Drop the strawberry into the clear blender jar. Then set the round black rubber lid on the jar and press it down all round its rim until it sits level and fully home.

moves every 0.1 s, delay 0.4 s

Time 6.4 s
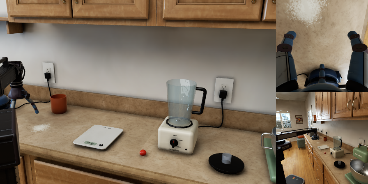C517 R348629576500600500409500459142t500418647i571541647m429541647e353568551

hold
R507500497502499500500t500506500i495497500m505497500
R518500491506498500500t500512500i490494500m510494500
R534499484511497500500t500511500i490494500m510494500
R548497477515496499500t500509499i491495499m509495499
R557495473518495498500t500506500i491495500m509495500
R559493470519495497500t500505500i490495500m510495500
R559491470518496496500t500506500i490494500m510494500
R558489470517496494500t500507500i490494500m510494500
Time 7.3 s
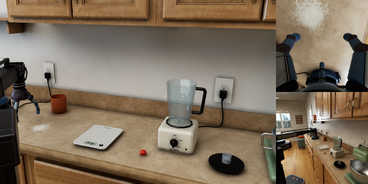C517 R358629572500599511410505456120t500432647i559534647m441534647e362568540

R558488470516496493500t500508500i490494500m510494500
R558487470515497492500t500508500i490494500m510494500
R557486469514497492500t500508500i490494500m510494500
R556486469513498491500t500508500i490494500m510494500
R556484469513498490500t500508500i495497500m505497500
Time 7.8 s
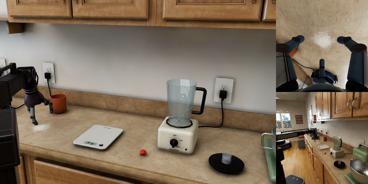C517 R384625559505593537415523453090t500442647i544525647m456525647e382568511

R556483469513499489500t500511500i496498500m504498500
R555482469512500488500t500512500
R555481469512500487500t500504499i492495498m508495498
R554481469511501487500t500513496i480488492m520488492
R554481469509501486500t500502500i498499500m502499500
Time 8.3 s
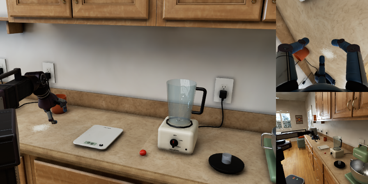C517 R409618546515582555421544457064t500456647i532519647m467519647e398568487

R553482468507502486500t500501501i507504502m493504502
R554484467505502486500t500497502
R554487466503503487500
R555491465500503488500
R554495465498503489500
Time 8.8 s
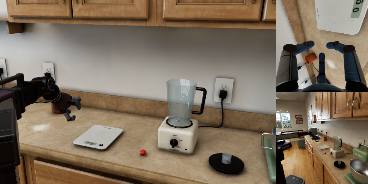C517 R434610532530568567432564465045t500466646i525514645m475514645e409568467

R554497464496504490500
R553499463494504491500
R553500462493505491500
R552500461493505492500
R552500461493505492500
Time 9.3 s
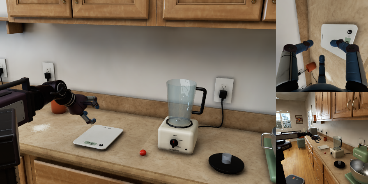C517 R458606516544562565442575468054t500465647i530517646m470517646e421568453

R547500463493505493500
R541500467494504493500
R532500474495504495500
R524499481496503496500
R515500489
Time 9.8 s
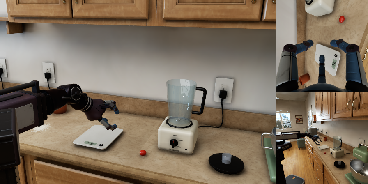C517 R481606499555562556450578463054t500465647i530517646m470517646e433568444

R507500495
R502500498
hold
hold
hold
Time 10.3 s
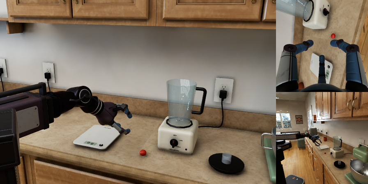C517 R491606491561562550452579461054t500465647i530517646m470517646e439568440

R500502500
R500507500e499508501
R500516500e499516501
R500524500e500523501
R500532500e501527502
R500534500e502528503
R500533500e501527502
R500531500e500527501
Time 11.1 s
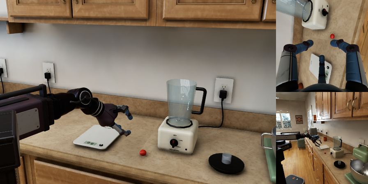C517 R491609491561562550452579461054t500465647i530517646m470517646e439572440

R500531500e500527501
R500531500e500527501
R500530500e500527501
R500528500501500498500e499527500
R500522500e498526499
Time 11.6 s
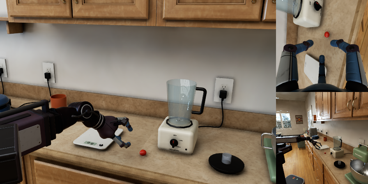C517 R491622491560563549451578460054t500465647i530517646m470517646e439585440

R500514500e498517499
hold
hold
hold
R507500504
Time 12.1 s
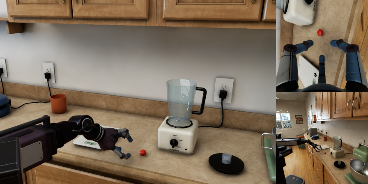C517 R491634491561562550452579461054t500465647i530517646m470517646e439596440

R515500509
R527501515500501501500
R533502519499501501500
R536505522498501503500
R534509522496501504500
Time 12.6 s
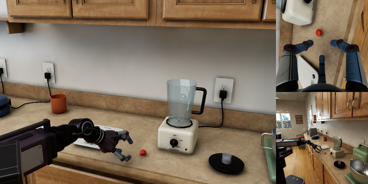C517 R493634492561562550452579461054t500465647i530517646m470517646e441597441

R527513518495501506500
R517515513494500507500
R509513508494500507500
R505510504496500505500
R502505502497500503500
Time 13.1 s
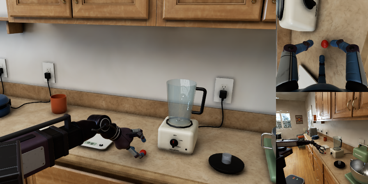C517 R508637500559566547448575459054t500465647i530517646m470517646e455597453

hold
Ri501502501
Ri501503501m499503501
Rm499504501
Rt500503500i498502501m502502501
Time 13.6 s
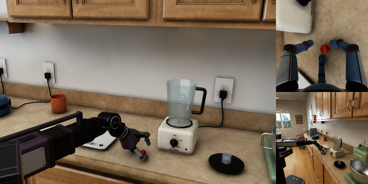C517 R510641502554573543443568454053t500465647i530515646m470515646e461597457

Rt500509500i493498501m507498501
Rt500512500i489496501m510496501
Rt500512500i489496500m500503500
Rt500512500i489495500m496504500
Rt500503499i495497498m507497498
Rt500505497i492496496m515493497
Rt500506496i490494494m518490495
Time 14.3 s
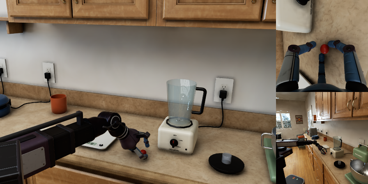C517 R510642502553573542443568454034t500477647i521512647m476513647e461597457

hold
Ri489497495
hold
hold
R500499500
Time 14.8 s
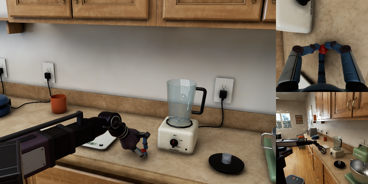C517 R510641502554573542443568454021t500485644i517507646m481509646e461596457

R500496500e501497499
R500492500e501492499
R500486500e501487499
R500482500e500482500
R500478500e500478500
R500473500m512496495e500476499
R500469500e499474498
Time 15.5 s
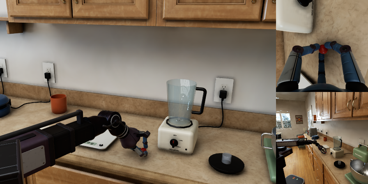C517 R510639502554573542443568454021t500485644i517506645m481509646e461594457

R500465500e497473497
R500466500e498473497
R500468500e499473499
R500469500499500502500e500473499
R500470500e500473500
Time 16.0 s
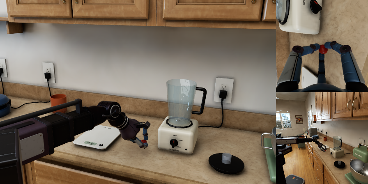C517 R510628502554572543444569455021t500485644i517506646m481509646e460583457

R500468500i489498496e499473499
R500468500e499473499
R500468500e499473499
R500468500e499473500
R500470500e500473500
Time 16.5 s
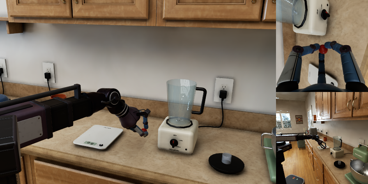C517 R510615502554572543444570455021t500485644i517507646m481509646e460571457

R500470500i488498495e500473500
R500470500e500473500
R500469500e499473500
R500469500t500503499e499473500
R500469500e499473500
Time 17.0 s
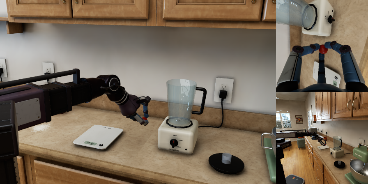C517 R510603502554572543444570455021t500485644i517507646m481509646e460558457

R500468500e499473499
R500468500e499473499
R500468500e499473499
R500470500e500473500
R500469500e499473500
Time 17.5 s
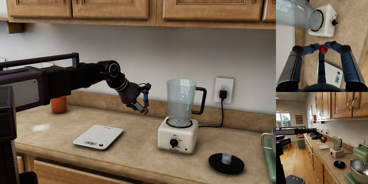C517 R510590502554572543444570455021t500485644i517507646m481509646e460546457

R500469500e500473500
R500469500e499473500
R500469500e500473500
R500470500e500473500
R500471500e500473500
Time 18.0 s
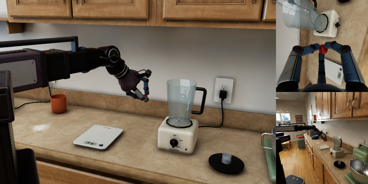C517 R510577502555572543444570455021t500485644i517507646m481509646e460533457

R500475500e502473502
R500479500e502477502
R500485500e501484501
R500491500e500491500
hold
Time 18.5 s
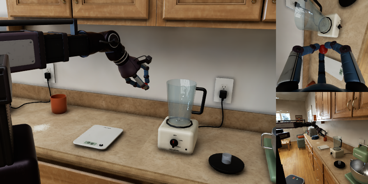C517 R510565502554572543443569455021t500485644i517507646m481509646e461521457

hold
hold
R508497506501500499500t501503499
R517495513502501497500t501503499
R530493522503502496500t501503499
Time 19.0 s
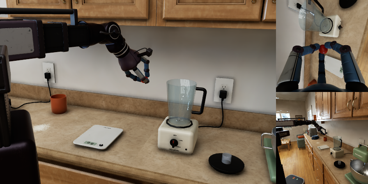C517 R510561502553573543443568454021t500485644i517507646m481509646e461516457

R539493528503502496500t501503499
R544494532503502497500t501503499
R546495533502502498500t501503499
R546499533500502500500
R545502533499502501500t501503498
R540505530498502503500t501503498
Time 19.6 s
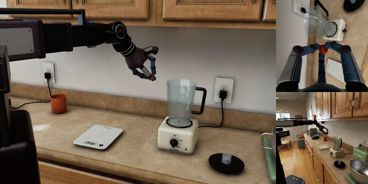C517 R521559510557569544445572458021t500485645i517507646m481509646e471516466

R534506525498502503500t501503499
R525505518498501503500t501503499
R518504512498501502500t501503499
R509502507t501503499
R504501503t501503499
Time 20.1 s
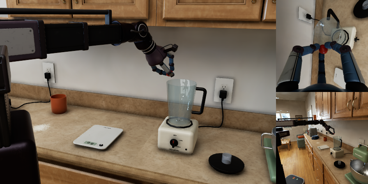C517 R541560524558570542443571459021t500485644i517507646m481509646e489516481

Rt501503498
Rt501503498
Rt501503499i488498495
R500500500500500500500t501502499i491499496m509496496
Rt500501500i497500499m503499499
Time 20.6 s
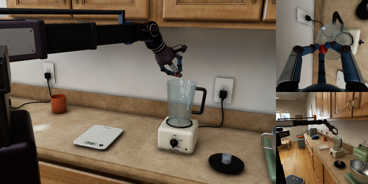C517 R547561528557572540441569458021t500485645i517507646m481509646e495516485

Rt500499500i501500500m499500500
Ri501501500m499501500
Rt500498500i501501500m499501500
Rt500497500i502501500m499501500
Rt500493501i505504500m496503500
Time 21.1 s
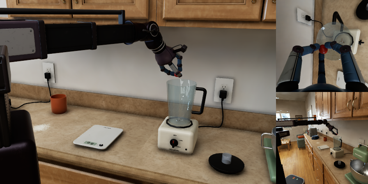C517 R547561528556572540441569458022t500484645i518507646m480509646e495516485

Rt500487501i509507500m491506500
Rt500484501i512509500m489508500
Rt500487501m492506500
Ri505505501m496503500
hold
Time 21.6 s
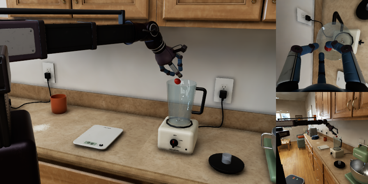C517 R547561528556572540441569458032t500478645i522510646m477512646e495516485

hold
hold
hold
hold
R505497490501501499500t500496500i502501500m497502500
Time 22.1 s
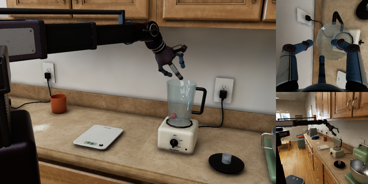C517 R547561528556572540441569458059t500463646i533519647m468518647e495516485

R511494479502503497500
R520490464504505494500
R525487455504507493500
R529488448504507493500
R529490447503508495500
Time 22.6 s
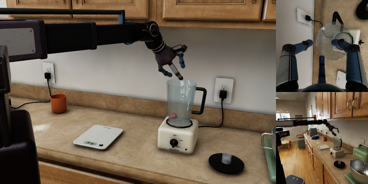C517 R548561526557572540441570459062t500461646i533519647m466519647e495516483

R530493446502508496500
R530494446502508497500
R530495446501508497500
R529496448501508498500
R527497453500507498500
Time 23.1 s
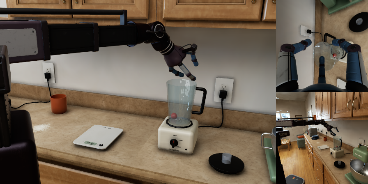C517 R559556506567564537444577469065t500459646i534520647m465520647e499516465

R523498460500506499500
R517499470500505499500
R511499479
R506500488500502500500
R503500495
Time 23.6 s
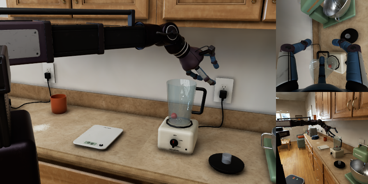C517 R572554483573561530444579477065t500459646i534520647m465520647e506516449

hold
hold
hold
hold
R499502500
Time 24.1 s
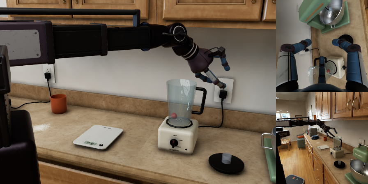C517 R576554475574561528443579479065t500459646i534520647m465520647e509516445

R500506500e500506500
R500511500e500511500
R500516500e500516500
R500521500e500521500
R500526500e501524500
R500531500e502527501
R500534500e502527501
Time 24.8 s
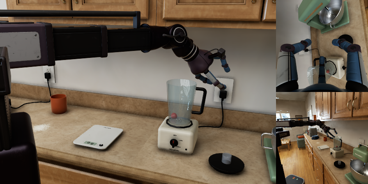C517 R576556475574561527443579479065t500459646i534520647m465520647e509520445

R500533500e502527501
R500532500e501527501
R500530500e500527500
R500531500e500527500
R500531500e500527500
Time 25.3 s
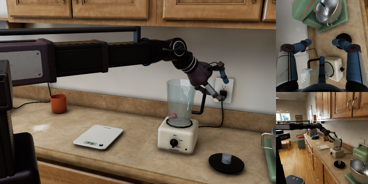C517 R576568475574562527442578479065t500459646i534520647m465520647e509531446

R500531500e500527500
R500530500e500527500
R500530500e500527500
R499531500e500527500
R499531500e500527500
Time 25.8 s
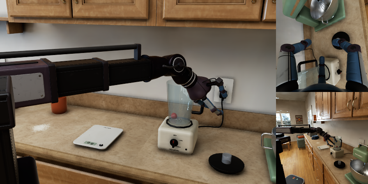C517 R576581475573562527441578478065t500459646i534520647m465520647e509544446

R500531500e500527500
R500530500e500527500
R500530500e500527500
R500531500e500527500
R500531500e501527501
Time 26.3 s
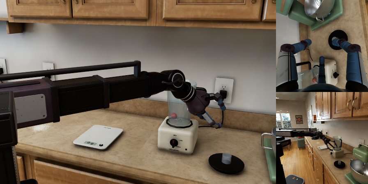C517 R576594475573562527441578478065t500459646i534520647m465520647e509556446

R500531500e501527501
R500530500e500527500
R500530500e500527500
R500530500e500527500
R500530500e500527500
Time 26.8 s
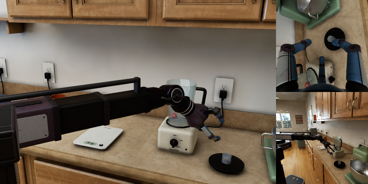C517 R576606475573562527441578478065t500459646i534520647m465520647e509569446

R500529500e499527500
R500526500e498527500
R500521500e498524500
R499515500e498517500
R499508500e499509500
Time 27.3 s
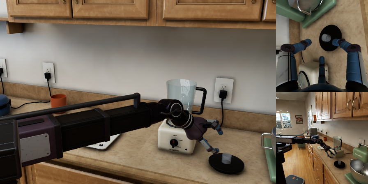C517 R576618475573562527442578478065t500459646i534520647m465520647e509581446

hold
hold
hold
R509503504499500502500
R519506507499500503500
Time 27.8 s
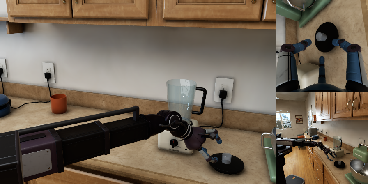C517 R576626475575561527443579479065t500459646i534520647m465520647e508588445

R531512512497500507500
R537516514496500510500
R536518513496500511500
R531517511496500511500
R522514508497500509500
R514510505497500507500
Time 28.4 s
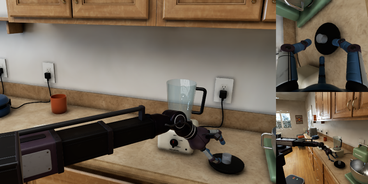C517 R583628478571565526439576477065t500459646i534520647m465520647e520588450

hold
R502502501
hold
hold
Rt500505500i495497500m505497500
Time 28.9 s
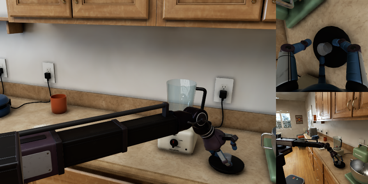C517 R594635482561576522429565474065t500459646i534520647m465520647e535588456

Rt500511500i490494500m510495500
Rt500512500i489494500m510494500
Rt500512500i489493499m510494500
Rt500512500i490494499m510494500
Rt500501500i497498499m502499499
Rt500500498i494498497m505498497
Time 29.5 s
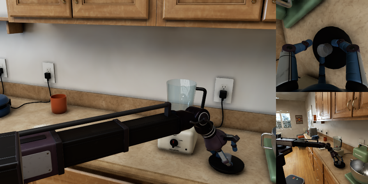C517 R594635482561576522428565473050t500467647i528516647m471517647e535588456

Rt500503497i489495495m510495495
Rt500506497i487494494m512494495
hold
hold
hold
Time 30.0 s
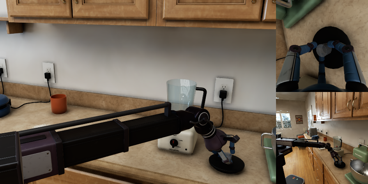C517 R594635482561576522428565473035t500476645i522511647m476513646e535588456

R500499500i489496496
R500496500e500496500
R500491500m511496496e500491500
R500485500e500485500
R500480500e500480500
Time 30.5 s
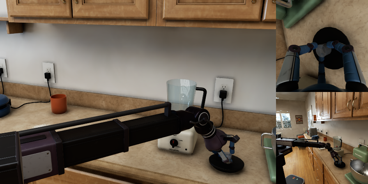C517 R594635482561576522428565473032t500477645i521510646m477511646e535588456

R500475500e499477499
R500470500e498474499
R500466500e497473498
R499465500e496473498
R499468500e498473499
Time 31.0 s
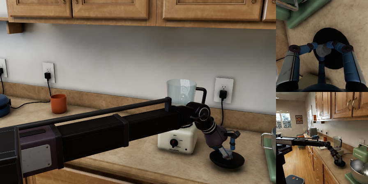C517 R594629482561576522428565473032t500477645i521510646m477511646e535582456

R499468500e499473499
R500469500e500473500
R500469500e500473499
R500469500i491496496e500473500
R500469500e500473499
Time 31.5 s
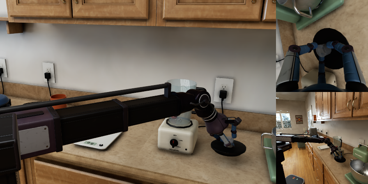C517 R594616482562575523430566474031t500477645i520510646m477511646e534569456

R500469500e500473499
R500469500m509495496e500473499
R500469500e500473499
R500469500e499473499
R500468500e499473499
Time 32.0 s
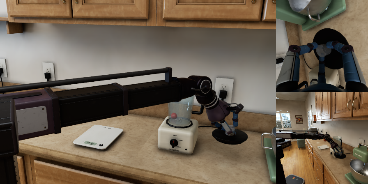C517 R594603482562575523430566474031t500477645i520510646m478511646e534557456

R500468500e499473499
R499469500e499473499
R499469500e499473500
R499469500e499473500
R500468500e499473499
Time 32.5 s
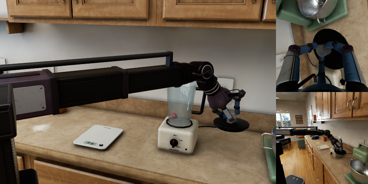C517 R594591482562575523430566474031t500477645i520510645m478511645e534544456

R500468500e500473499
R500469500e500473499
R500470500e500473500
R500472500t500505498e501473500
R500476500i492496497m508495497e503473501
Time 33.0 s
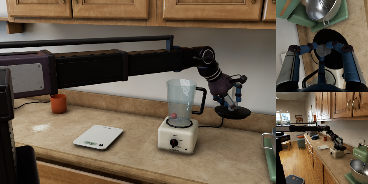C517 R594578482562575523430566474031t500477645i520510645m478511645e534532456

R500481500e502479501
R500488500e501487500
R500494500
hold
hold
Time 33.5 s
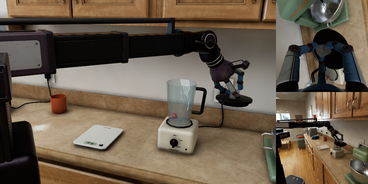C517 R594567482561576522429565473030t500477645i520510645m478511645e535520456

R493495506501499497500
R485490513503498494500
R474484523504496490500
R467480529505495488500i493495496
R463480533505494488500
R462482535505493490500i493495497
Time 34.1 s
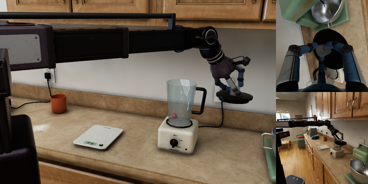C517 R593565483562575523430566473030t500477645i520510645m478511645e532519457

R462487536504493493500i493496497
R461491537503493495500
R461495538501493497500m507494497
R460497538501493498500
R461498538501493499500
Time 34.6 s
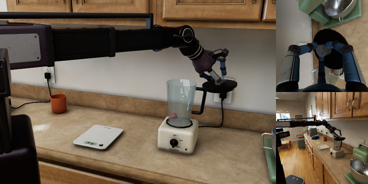C517 R579557497571562533444578473030t500477645i520509645m478511645e513519462

R461498537501493500500
R465499533500494500500
R471499528500495500500
R478500521500496500500
R484500515
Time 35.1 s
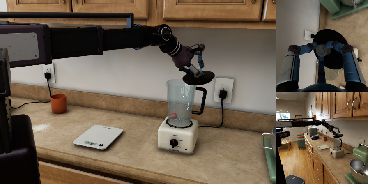C517 R562555514569559542450581469030t500477645i520509645m478510645e499519472

R491500508
R496500503500499500500
hold
hold
hold
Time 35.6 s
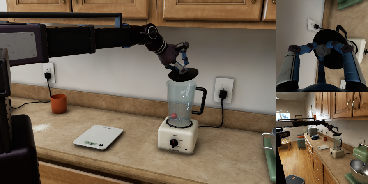C517 R551555524567559546452581466030t500477645i520509645m478510645e492519478

R501503501499500502500
R502507502498500504500
R503510502496500506500
R503511502496500506500
R502510502496500505500
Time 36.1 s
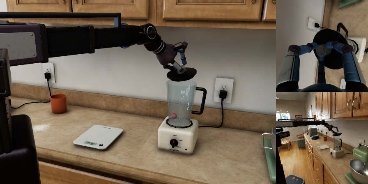C517 R550555525566559546452581466030t500477645i520509645m478510645e492519478

R502509501496500505500
R502509501497500504500
R502508501497500505500i494495498m508495497
R502508502497500504500
R502508501496500505500
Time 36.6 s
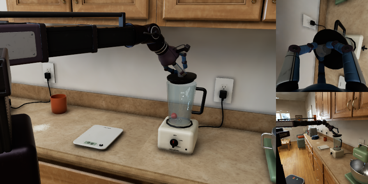C517 R551560526561567543446575462030t500477645i520509645m478510645e496519482

R501507501497500504500
R501506501497500504500
R501504501
hold
hold
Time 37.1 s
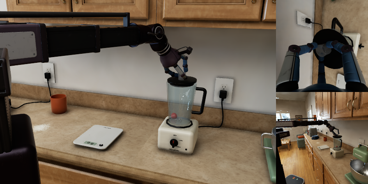C517 R552563526556573539440568458030t500477645i521508646m478510645e500518484

Rt500506498i492497497m507495497
hold
Rt500504498i494498497m505496497
Rt500501499i498499499m502499499
Rt500499500i501500500m500501500
R500499500501500499500t500499500i501501500m499501500
Rt500498500i502501500m499501500
R500499500t500497500i502501500m498501500
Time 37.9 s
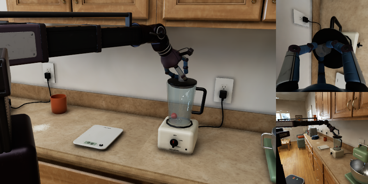C517 R552564526555575538439567457031t500477644i521508646m478510645e501518485

R500499500501500499500t500494501i506504500m495503500
R500496501502500498500t500488502i510508501m491507501
R499494500503500496500t500483502i514511501m487509501
R495490497504500494500t500483501i513511501m487509501
R490489494504500494500t500490500i509507500m491507500
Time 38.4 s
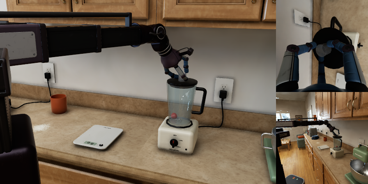C517 R552564526555574539440568457039t500473645i525510646m475512646e500518485

R485492490
R483497488
R488500491t500499500i501501500
R494500496
hold
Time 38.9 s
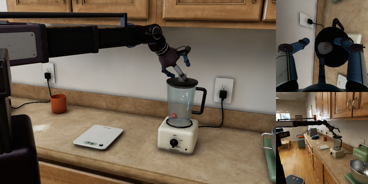C517 R550560525560568542445574461078t500453647i541523647m460523647e495519481

hold
hold
R499506500497500503500
R499511499495500506500
R498515499494500509500
R498514498494500509500
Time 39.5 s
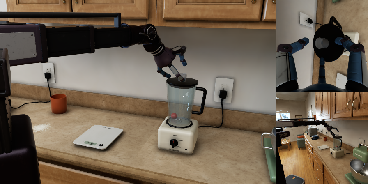C517 R547560523560567543445574461080t500452647i541523647m459524647e492519479

R498511498i500503500
R500506500i501505500m499505501
R501497501502500497500i500512501m499511502
R502488502505500492500i501514502m499514502
R503482502508500489500i501514502m499514502
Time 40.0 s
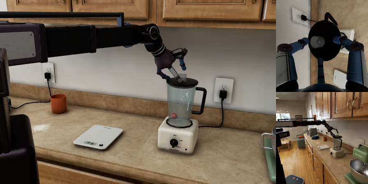C517 R545565522553576538438565456075t500452647i542515645m458515645e495519481

R505480504508500489500i501510501m498510501
R519484513506500492500i500502500m499502500
R534492524i500497500m500497500
R544502531499500501500i500495499m501496499
R541510530496500505500
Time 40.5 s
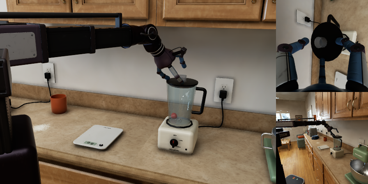C517 R546560522560567543445574461084t500452647i542528647m458528647e492519478

R527513520495500507500m501498500
R513513509495500508500m500499500
R502513502494500508500
R498513499494500508500
R498510499
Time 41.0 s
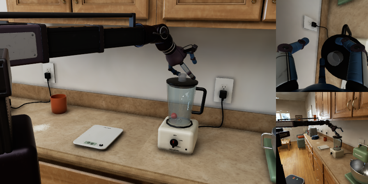C517 R562561533559569542444573460080t500452647i542524646m458525646e507519490

R500506500i500505501m499505501
R501497501502500497500i500510502m499509502
R501488502505500492500i500513502m499511502
R500482501508500489500i500513502m499512502
R497478499509500488500i501510501m499510501
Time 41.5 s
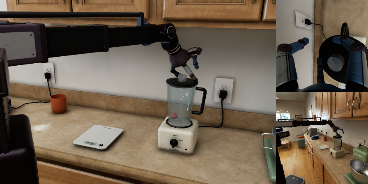C517 R561565533553576538438565456075t500452647i542515645m458514645e511519493

R491479494508500490500i500501500m501502500
R488482491506500491500i500497500m501498499
R490489493i500496499
R495494496502500497500i500497500m500498500
Rm500499500
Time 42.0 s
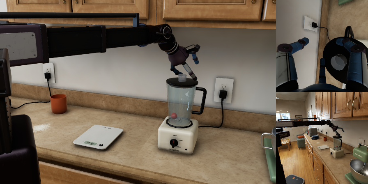C517 R561558533563564544448577463084t500452647i542529647m458528647e505519488

hold
R500500500
R498499499t500497500i502501500m498501500
R492497495501500499500t500491500i507504500m493504500
R483495488502500498500t500486500i512507500m488507500
R472495480t500484500i515508500m485508500
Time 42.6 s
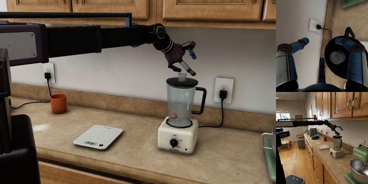C517 R559555531566559547452581466081t500452647i542524647m458524647e501519485

R463496473501500498500t500483500i515509500m484509500
R458498470t500487500i511507500m488507500
R458499470i507504499
R462500473
R468500478
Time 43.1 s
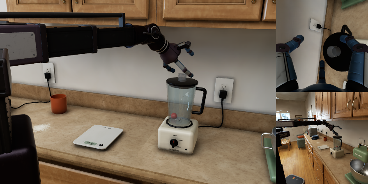C517 R551554525567557548454582467119t500432647i558533647m442534647e492519478

R476500483t500501500
R483500488
R491500493
hold
hold
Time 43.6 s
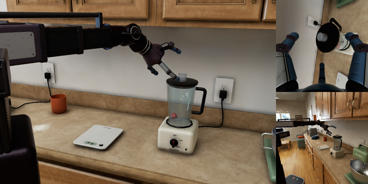C517 R535553514567556548454583467134t500425647i565537646m435538647e476519467

hold
hold
hold
hold
hold
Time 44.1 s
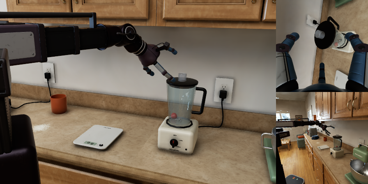C517 R532553513567556548454583467134t500426647i565537646m435538647e474519465

hold
hold
hold
hold
hold
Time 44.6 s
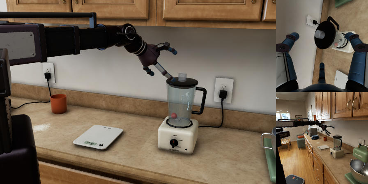C517 R532553513567556548454583467134t500426647i565537646m435538647e474519465

done
